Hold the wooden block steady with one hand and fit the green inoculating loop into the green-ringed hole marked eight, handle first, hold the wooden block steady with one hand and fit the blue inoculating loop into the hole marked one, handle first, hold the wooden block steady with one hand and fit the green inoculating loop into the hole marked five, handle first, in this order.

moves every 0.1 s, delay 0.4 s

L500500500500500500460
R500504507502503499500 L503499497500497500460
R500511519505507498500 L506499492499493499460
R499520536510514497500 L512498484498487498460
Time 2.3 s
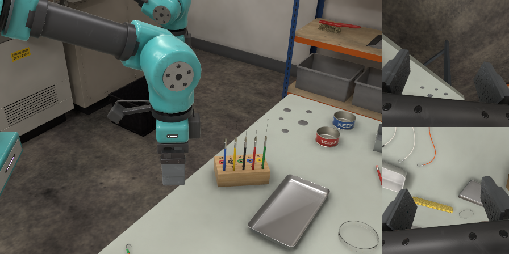C533 R493627407500600500496500600094 L489643550501600500496500600094

R499528553516521496500 L518497476497481498460
R499533564520528496500 L523496470497476498460
R498533568522533497500 L525496468496473498460
R499530566524537499500 L527496465495472498465
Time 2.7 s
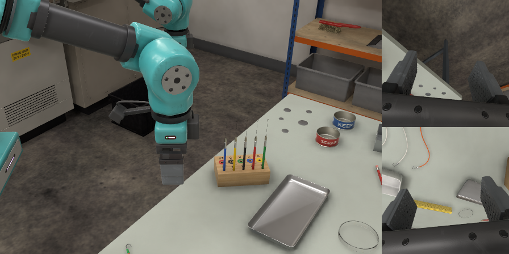C533 R493630413503600505503495600094 L491643548502600499489501599071

R501526562524539500500 L527496466494473498500
R504523557525540502500 L527495465494473499500
R506521551525540503500 L526495466494473499500
R509519543525541504500 L526496465493473499500
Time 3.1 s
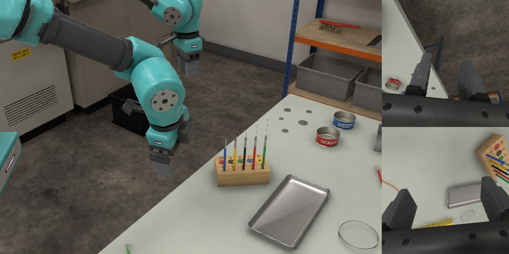C533 R492644440515594530543466584094 L501641535506600495454507588035

R511517539526541504500 L526496467492474500500
R512515529523536503500 L524496469493477501500
R510511519517528502500 L518497477495482500500
R508507513514522501500 L514497481495486500500
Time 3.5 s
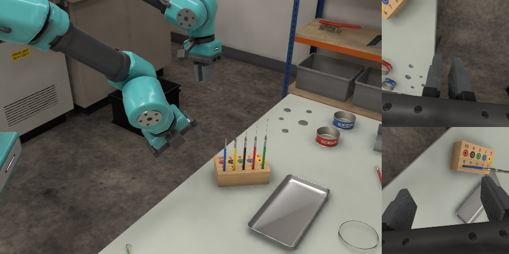C533 R494654463536581547580447529094 L512639520510599489423515562013

R508507513513520501500 L514497482495486501500
R511508512517525501500 L518497476494483501500
R514512512522533501500 L523496470492478502500
R515514510524536499500 L526496467491476503500
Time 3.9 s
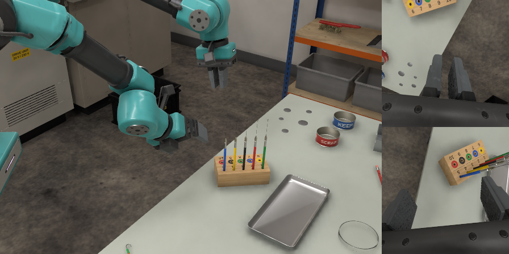C533 R499660474557568546582451472094 L521637508514598483407519533013

R515515506525536498500 L527496466491476503500
R513514502524534497500 L525496467491477503500
R510512500521530496500 L521496471491480503500
R507510500516524496500 L517497478493485502500
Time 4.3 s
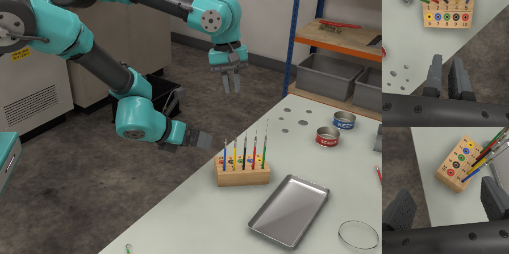C533 R504664479574557537562466429094 L530636497517596478402518503013

R504507499510516496500 L512499485495490502500
R501503500505508497500 L506499492
hold
R500500500 L500499500500500500500
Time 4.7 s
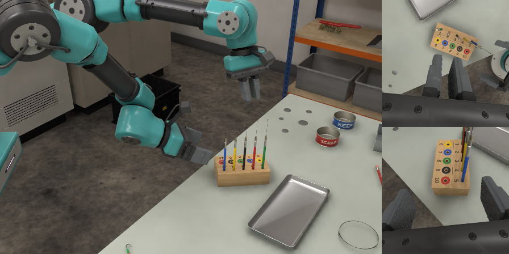C533 R509670480589544514519494402094 L540634483520594471405511470013

hold
hold
R503505500500500498500
R508512500500500495500
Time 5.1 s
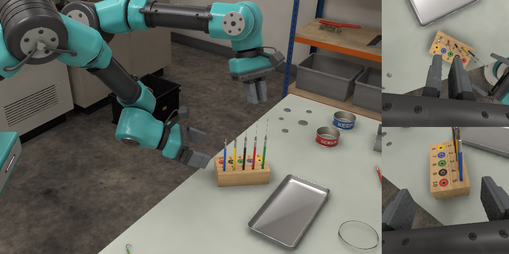C533 R510671480591540507508500400094 L542634480521593469407509464013

R514520501501500490500
R517525501501499487500
R517523501501499489500
R515518501501500493500
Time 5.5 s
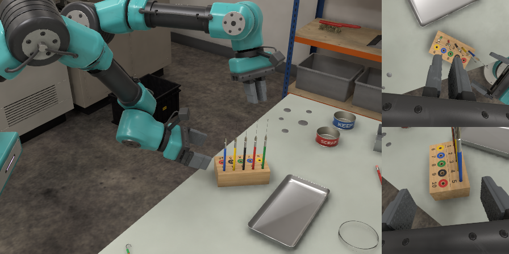C533 R511672480592539507508500400094 L542634480521593469407508464013

R512513501500500496500
R510510500500500497500
R506505500
hold
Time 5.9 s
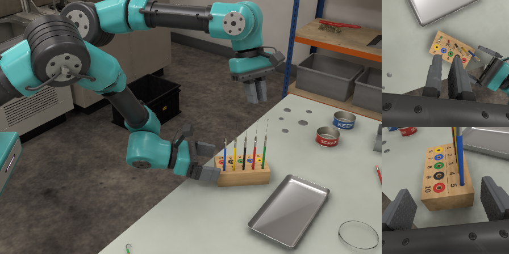C533 R518682480597524509509500400094 L542634480521593469407509464013

hold
R500500500500500500472
hold
hold
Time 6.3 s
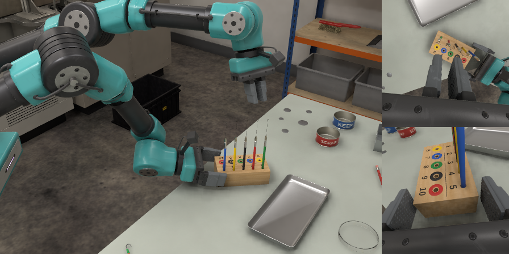C533 R522685480597521508509500400094 L542634480521593469407509464013

hold
hold
hold
hold
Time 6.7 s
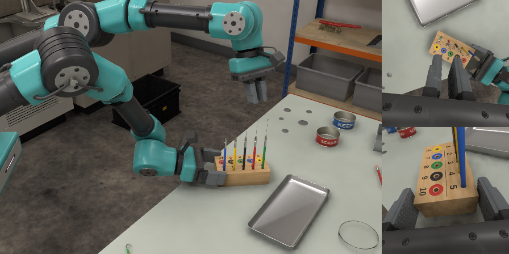C533 R522685480597521508509500400080 L542634480521593469407508464013

hold
hold
hold
R499500499500498500500
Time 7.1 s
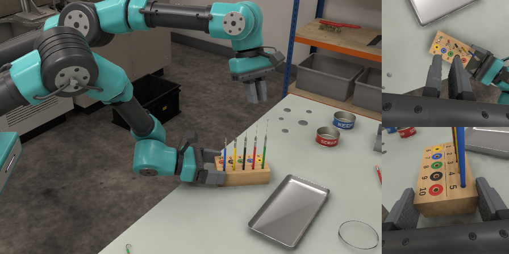C533 R522685480597521508509500400080 L542634480521593469407508464013

R497500498500495500500
R494499496500491500500
R491499494500488500500
R490499492500487500500
R490500492500487500500
R491500494500487500500
R492500494500487501500
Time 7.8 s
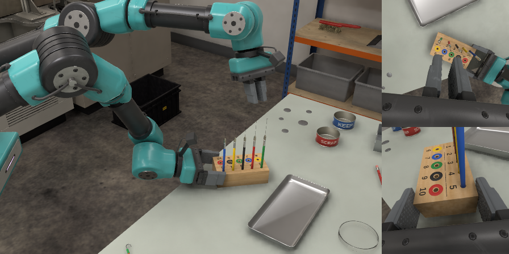C533 R520685480597520516516500401080 L542634480521593469407508464013

R493500495500490501500
R495501496500494500500
R498500498500497501500
hold
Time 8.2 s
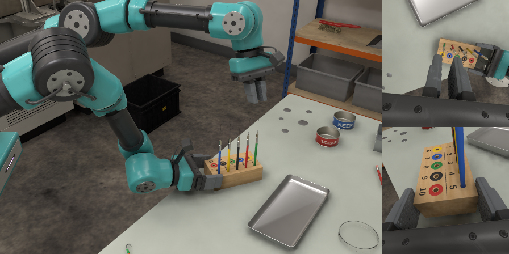C533 R516685477592520535535500406080 L542634480521593469407508464013

R500500500
R500501500500500500500
hold
R500500500
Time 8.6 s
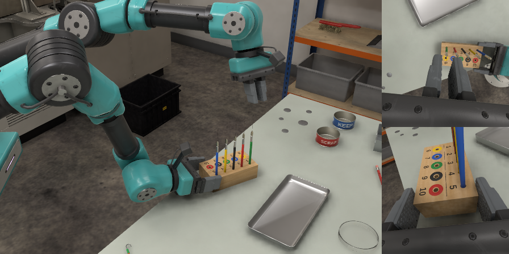C533 R514685475587520544545500411080 L542634480521593469407509464013

L500501500
L498503504500499501500
L495507510501499503500
L492514517501499506500
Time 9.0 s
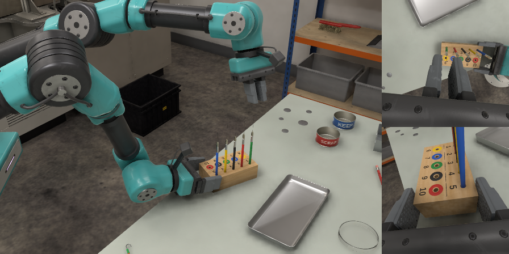C533 R514685475587520545545500411080 L542634480521593469407508464013

L490520521501499507500
L493525518501499505500
L496529508501500503500
L499533501
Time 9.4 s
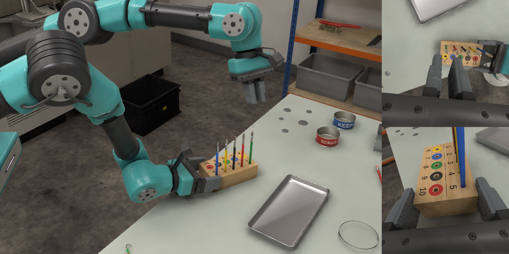C533 R514685475587520544545500411080 L541635482519594470407507463013

L500533500
L501533499
L501531499
L500524499
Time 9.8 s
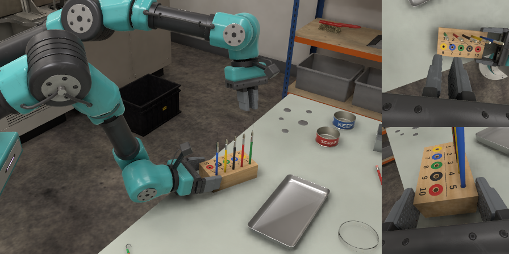C533 R514685475587520544545500411080 L538646489512595472407500462013

L500516500
L500508500
hold
hold
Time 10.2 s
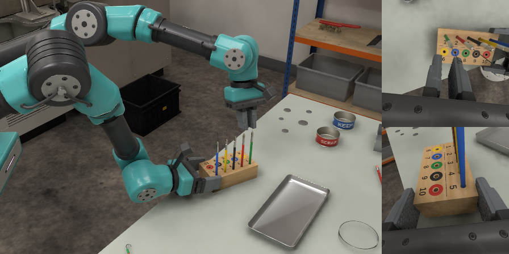C533 R514685475587520544545500411080 L538660489512595472407500462013

hold
L501502497
L502504494
L503506492
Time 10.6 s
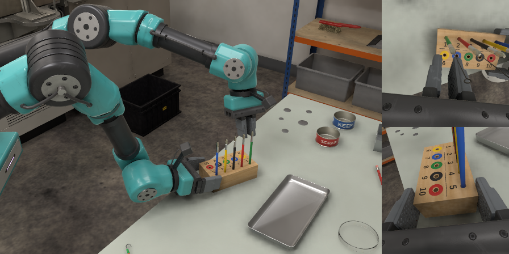C533 R514685475587520544545500411080 L538664488512595472407500462013

L504506492500500499500
L503507493
L502504495
L501501497
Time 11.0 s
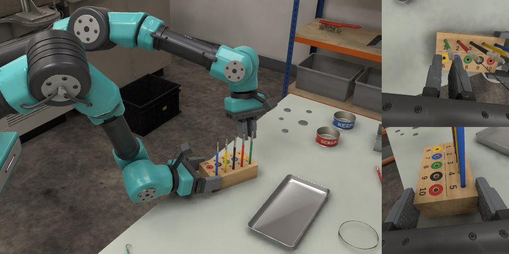C533 R514685475587520544545500411080 L539665487512595472407500462013

hold
hold
L500500500500500500487
hold
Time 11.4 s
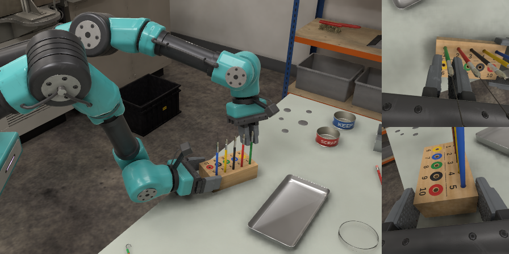C533 R514685475587520544545500411080 L540668484512595472407501462013

hold
hold
hold
hold
hold
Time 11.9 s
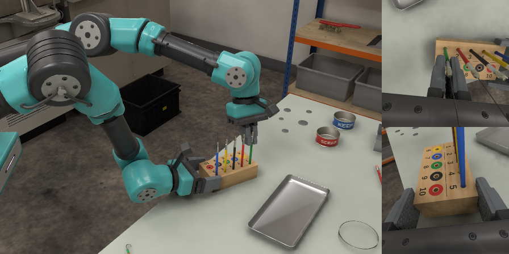C533 R514685475587520544545500411080 L540667484512595472407501462005

hold
L500495500
L500487500
L500478500
L499472501
L496472504500497500500
L490477507500493500500
L482486508500488500500
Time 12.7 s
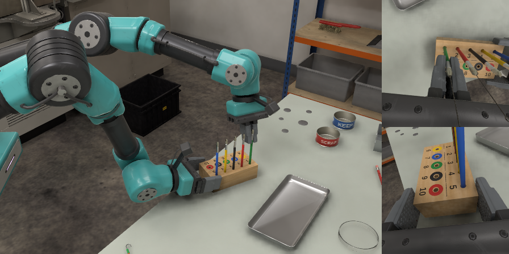C533 R514685475587520544545500411080 L540665484512595472407501462005

L474495508500484500500
L471500504500483500500
L473500497500484500500
L480503494500488501500
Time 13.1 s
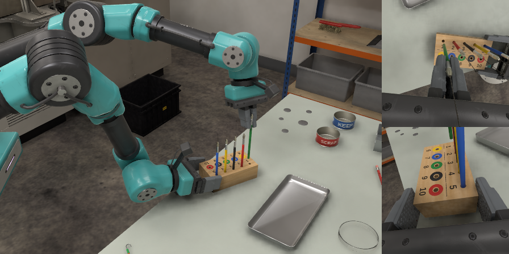C533 R514685475587520544545500411080 L538654486514595472409501458005

L489505495500494501500
L496507498500498500500
L499508499
L500506500
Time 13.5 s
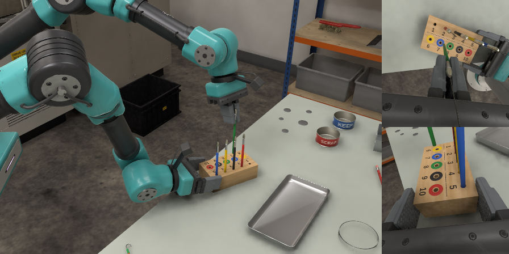C533 R514685475587520544545500411080 L527653487520595476422501437005

hold
hold
hold
L500502500
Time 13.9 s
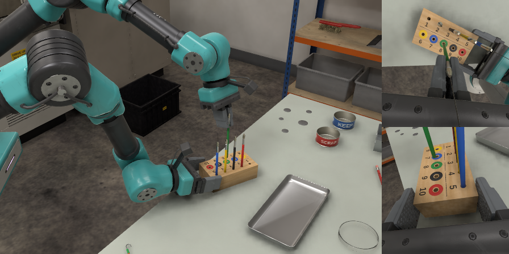C533 R514685475587520544545500411080 L524655486522595477426501433005

L500505500
L500506500
L500506500
L500506500
L500506500
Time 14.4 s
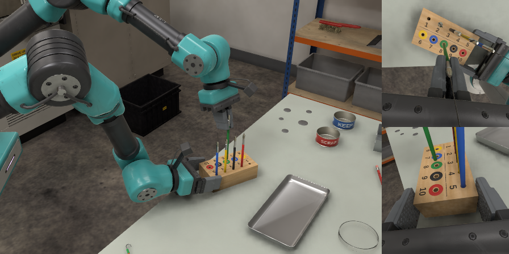C533 R514685475587521544545500411080 L524657486521595477426501433005

hold
L500501500
hold
hold
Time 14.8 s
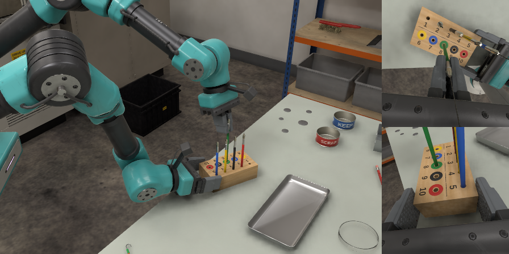C533 R514685475587521544545500411080 L524659486521595477426501433005

L500505500
L500510500
L500515500
L500515500
L500513500
L500509500500500500513
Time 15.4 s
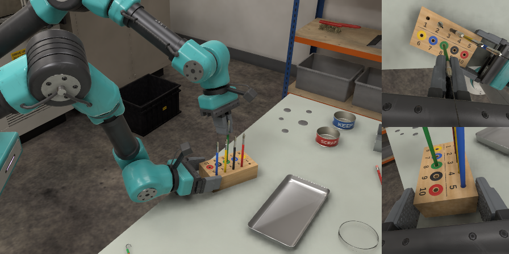C533 R514685475587521544545500411080 L524661486521595477426501433005

hold
hold
L500500500
hold
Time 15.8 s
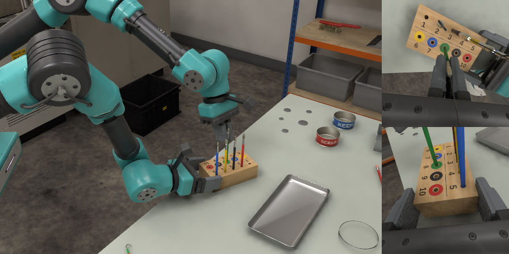C533 R514685475587521544545500411080 L524667486521595477426501433005

hold
hold
L496496504
L491492508500500500495
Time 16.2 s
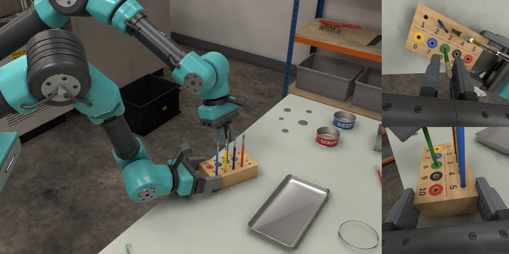C533 R514685475587521544545500411080 L524668486521595477426500433018

L483491506499501500500
L477492498499503500500
L479495482500505500500
L485498470500506500500
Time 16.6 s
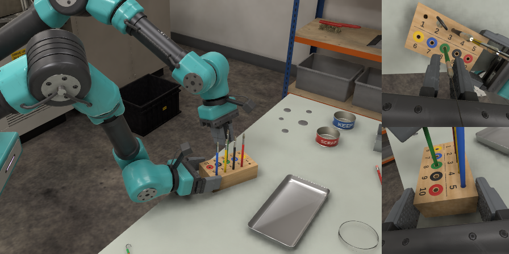C533 R514685475587521545546500411080 L523667486521595477426500433018

L493500471500505500500
L500500481
L502501491500501501500
L501500497
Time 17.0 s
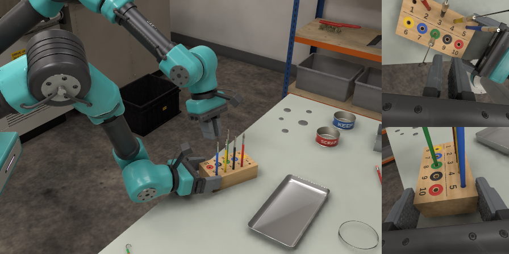C533 R514685475587521544545500411080 L515664485521595476423500436013

L500499500500500500500
hold
L500500499
L502502497
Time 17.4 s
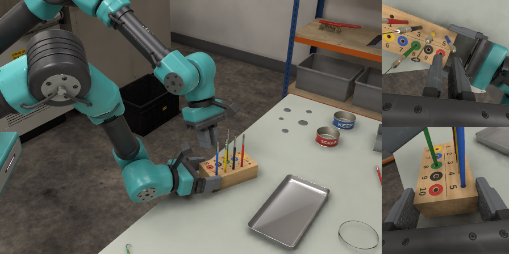C533 R514685475587521544545500411080 L513664476519595475420500440013

L504504495
L505506493
L505507492
L505507494
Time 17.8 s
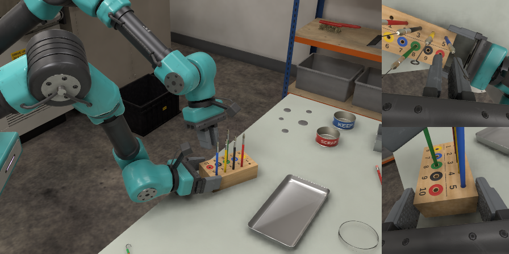C533 R514685475587521544545500411080 L513664475519595475420500440013

L504504496
hold
hold
L500500500501500500487
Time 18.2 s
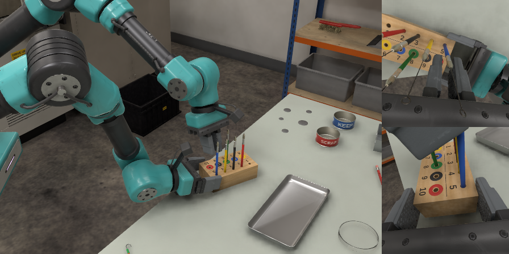C533 R514685475587521544545500411080 L515667472519595475420500440013

hold
hold
hold
hold
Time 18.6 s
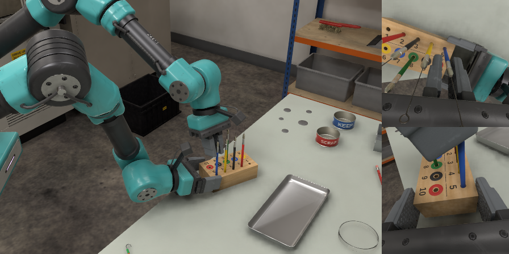C533 R514685475587521544545500411080 L516667472519595475420500440013

hold
L500495500
L500488500
L500478500
L500472501
L500471507500502500500
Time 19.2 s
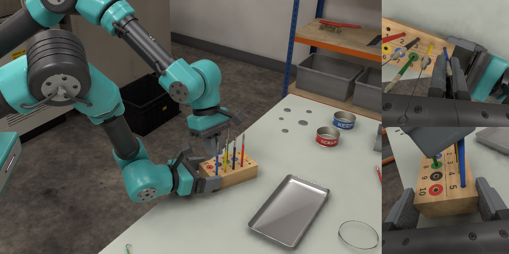C533 R514685475587521544546500411080 L516667472519595476420500440005

L500477515500503500500
L500486527500505500500
L502496535500508500500
L509500537500509500500
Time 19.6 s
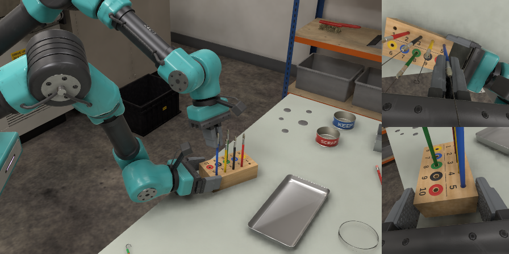C533 R514685475587521545546500411080 L516659472519595476420501440005

L516500533500509500500
L522500524500508501500
L528501514500508500500
L531501499500508500500
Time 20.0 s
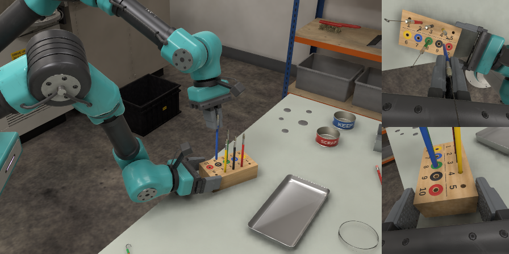C533 R514685475587521544545500411080 L516653482517595474416501446005

L531500487500509500500
L528501480500509500500
L524502480500508500500
L516504485
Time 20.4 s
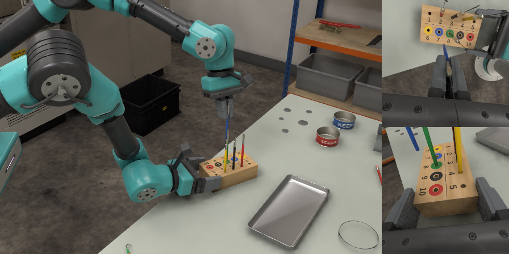C533 R514685475587520544545500411080 L526653493514595472410501457005

L508506492500501499500
L504507497
L502507499
L501505500
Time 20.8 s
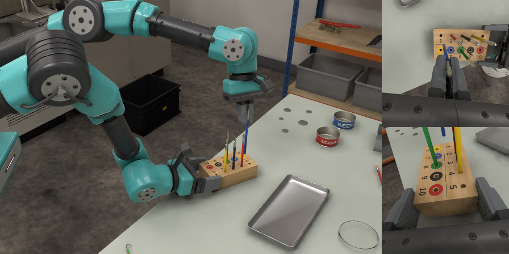C533 R514685475587520544545500411080 L538653486509595471405500469005

hold
hold
hold
L499502500
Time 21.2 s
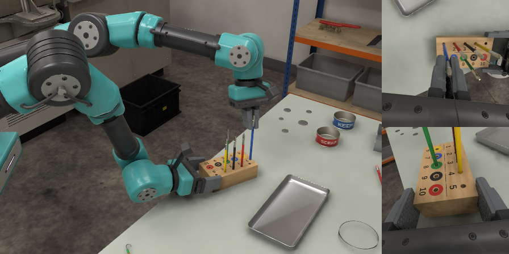C533 R514685475587520544545500411080 L540655484510595471404501470005

L499505500
L500506501
L500505501
L500506500
L500506499
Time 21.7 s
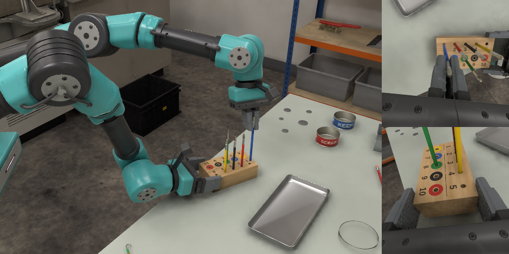C533 R514685475587521545546500411080 L540656484510595471405501470005

hold
hold
L500500500
hold
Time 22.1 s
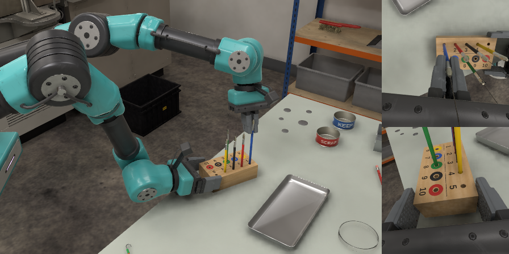C533 R514685475587521544545500411080 L540659484510595471405501470005

L500501500
L500505500
L500510500
L500514500
L500516500
L500513500
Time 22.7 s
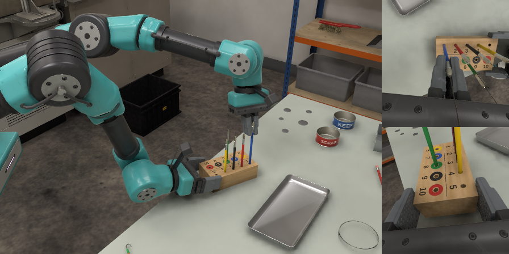C533 R514685475587521544545500411080 L540660484510595471405501470005

L500508500500500500510
L500504500500500500508
hold
hold
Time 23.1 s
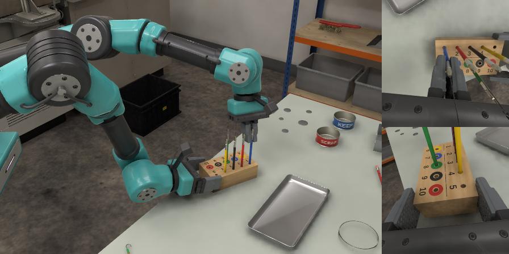C533 R514685475587521544545500411080 L540666484510595471404501470005

hold
hold
L499497505
L497494510500500500505
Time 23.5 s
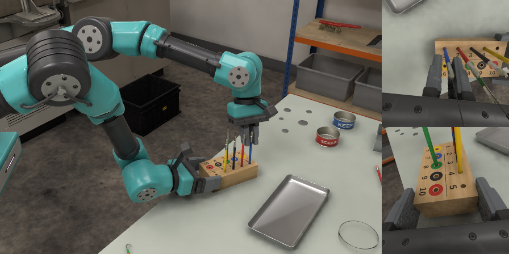C533 R514685475587521544545500411080 L540668484510595471404501470013

L493491517500499500500
L489491521500497500500
L482493521500494500500
L475498514500492500500
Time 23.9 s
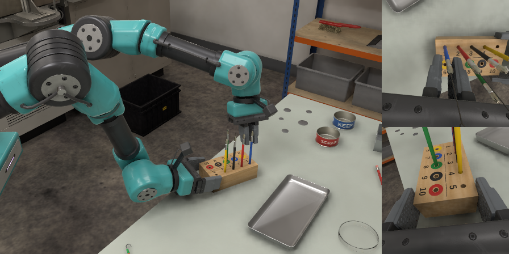C533 R514685475587521544545500411080 L540667486510595471405501470013

L470499502500492500500
L470500492500492500500
L478500489500494500500
L487500492500496501500
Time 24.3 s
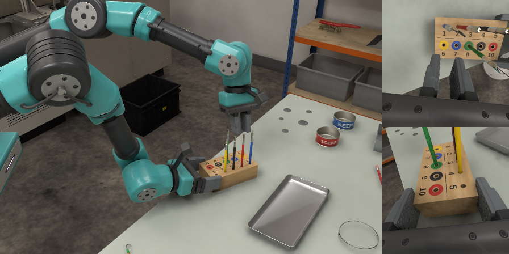C533 R514685475587521544545500411080 L534664494512595471407501464018

L494500495
hold
hold
hold
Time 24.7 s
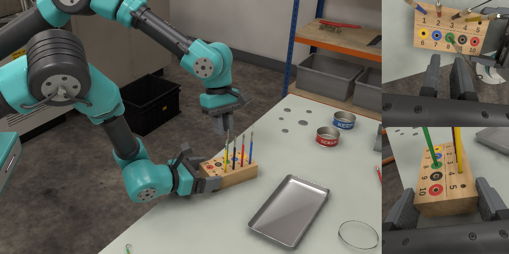C533 R514685475587521544545500411080 L523664491515595473411501455018

L502502498
L503504495
L504506492
L504507491
L504506493
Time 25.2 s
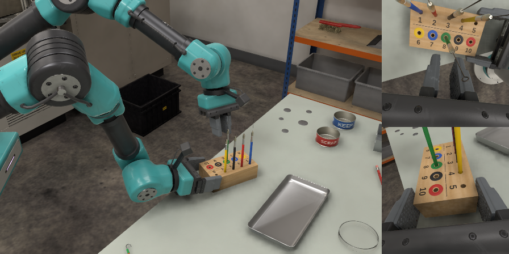C533 R514685475587521544545500411080 L522664490514595473411500454018

L503504496
L501502498
hold
L500500500500500500482
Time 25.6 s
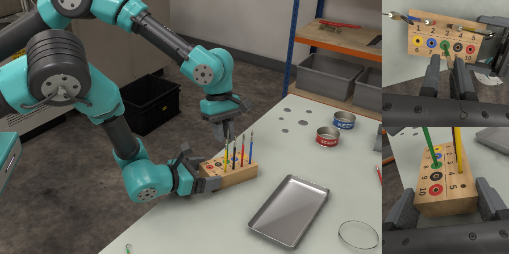C533 R514685475587521544545500411080 L524667487514595473411500454018

hold
L500500500
hold
hold
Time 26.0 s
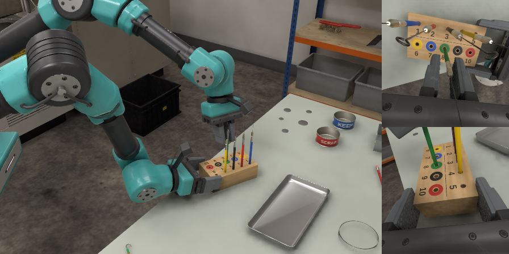C533 R514685475587521544545500411080 L524667486514595473411500454018

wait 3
L500494500
L500487500
L500478500
L500473499
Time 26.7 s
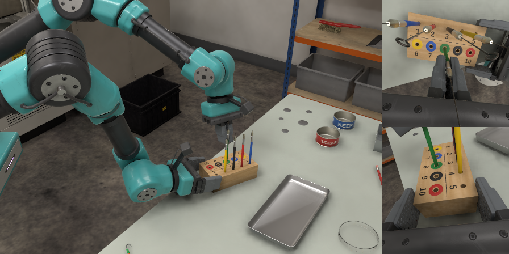C533 R514685475587521545546500411080 L524668486514595473411500454005

L498471495
L494477490
L486487482
L480495477
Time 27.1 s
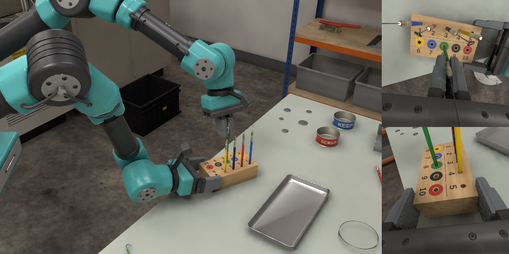C533 R514685475587521544546500411080 L524661486514595473411500454005

L484500475
L492502478
L498504486
L500506493
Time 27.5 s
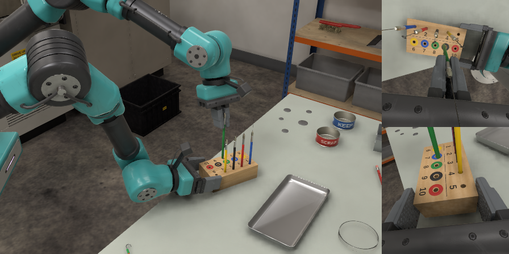C533 R514685475587521544545500411080 L520652480514595473411500454005

L501508498
L500507499
L500505500
hold
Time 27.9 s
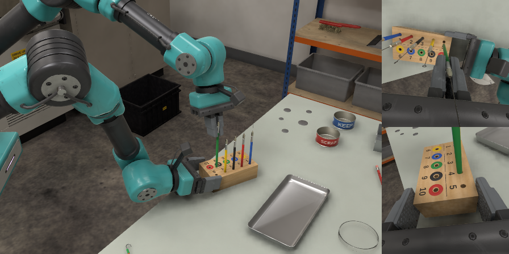C533 R514685475587521544545500411080 L517654473514595473411500454005

hold
hold
L500502500
L500504500
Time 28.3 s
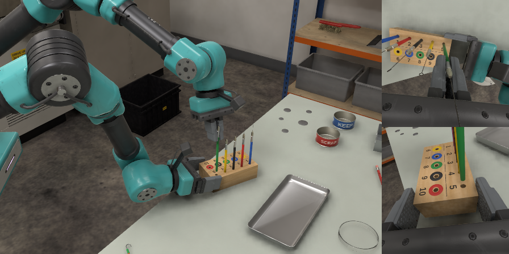C533 R514685475587521544545500411080 L517656472514595473411500454005

L500505500
L500505500
L500506500
L500506500
L500504500
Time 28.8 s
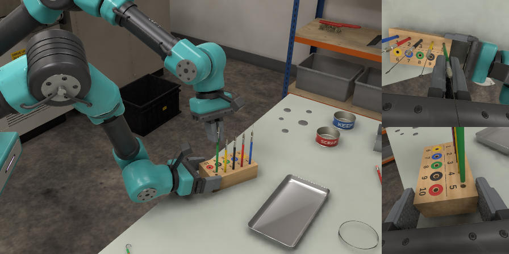C533 R514685475587521545546500411080 L517657472514595473411500454005

hold
hold
hold
L500505500
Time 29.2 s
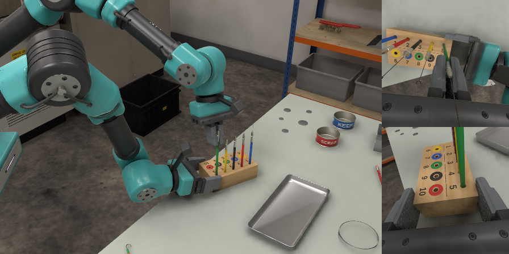C533 R514685475587521545546500411080 L517659472514595473411500454005

L500510500
L500514500
L500515500
L500513500
L499509500500500499510
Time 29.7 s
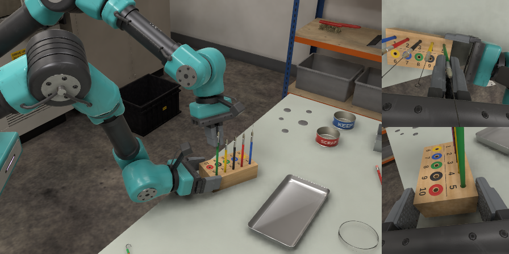C533 R514685475587521544545500411080 L517661472514595473411500454005

L499504500500500499508
L500501500500500500500
hold
hold
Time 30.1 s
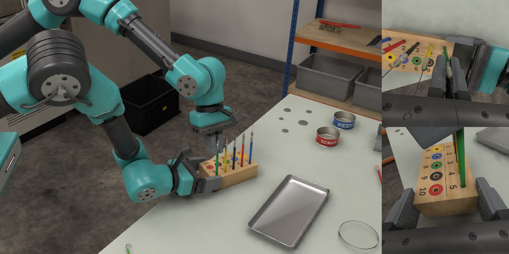C533 R514685475587521545546500411080 L517667472514595473411500454005

hold
R500500500500500500514 L498496503
L496491508
L494484513
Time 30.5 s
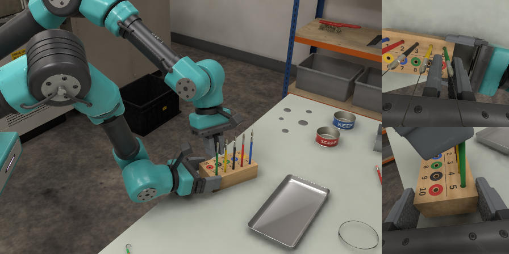C533 R514685475587521545546500411080 L517668472515595473411501454013

R499499500 L493478515
R495495498500500501500 L493467513
R490490495499500503500 L494460510500500500540
R483482491497500506500 L495455509500500500540
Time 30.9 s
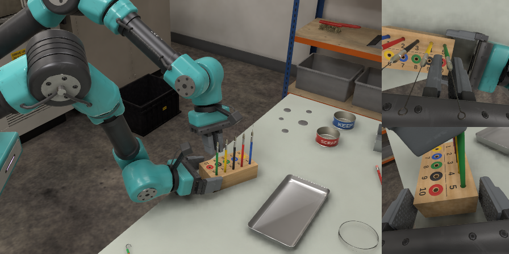C533 R514685475587521545546500411094 L516666474515595473411501454013

R477476487495500510500 L496457509500500501540
R472472485493500513500 L495458509500500500532
R472472486493500513500 L495463509
R478477489495500511500 L496472507
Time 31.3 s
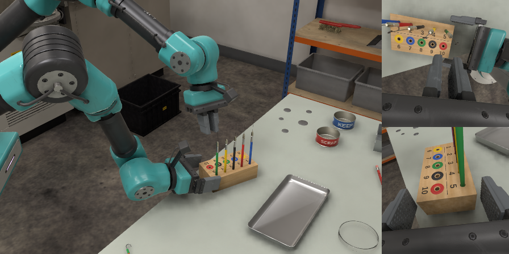C533 R512683474587523544546500411094 L513652479515595473411501454015

R487486493496500507500 L498484504
R494493497 L499493502
hold
R500500500500500501500
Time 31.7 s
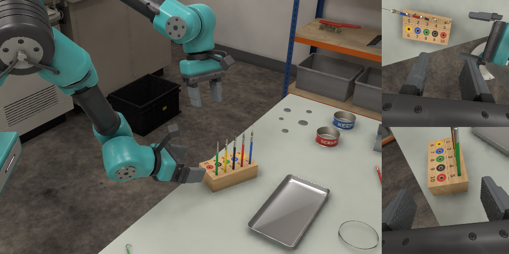C533 R500672468582540542545500411094 L511634483515595473411501454052

hold
hold
hold
hold
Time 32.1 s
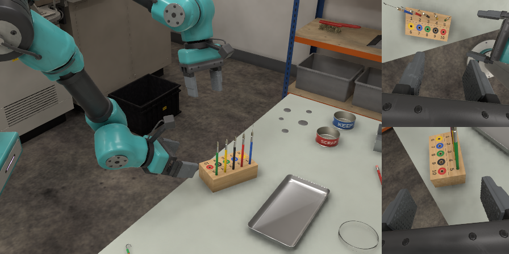C533 R497668466579546540545500411094 L510630484515595473411501454057

hold
hold
hold
hold
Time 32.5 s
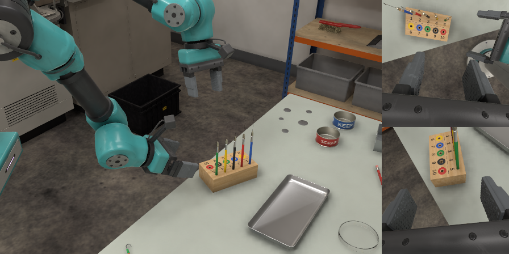C533 R497668466579547540545500411094 L510630484515595473411501454057

hold
hold
hold
hold
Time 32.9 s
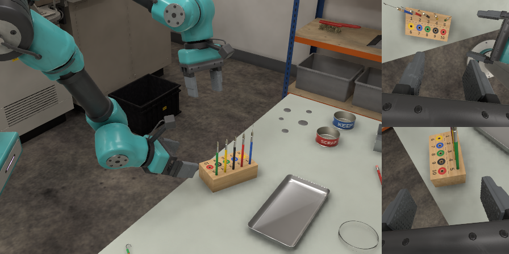C533 R497668466579547540545500411094 L510630484515595473411501454057

done
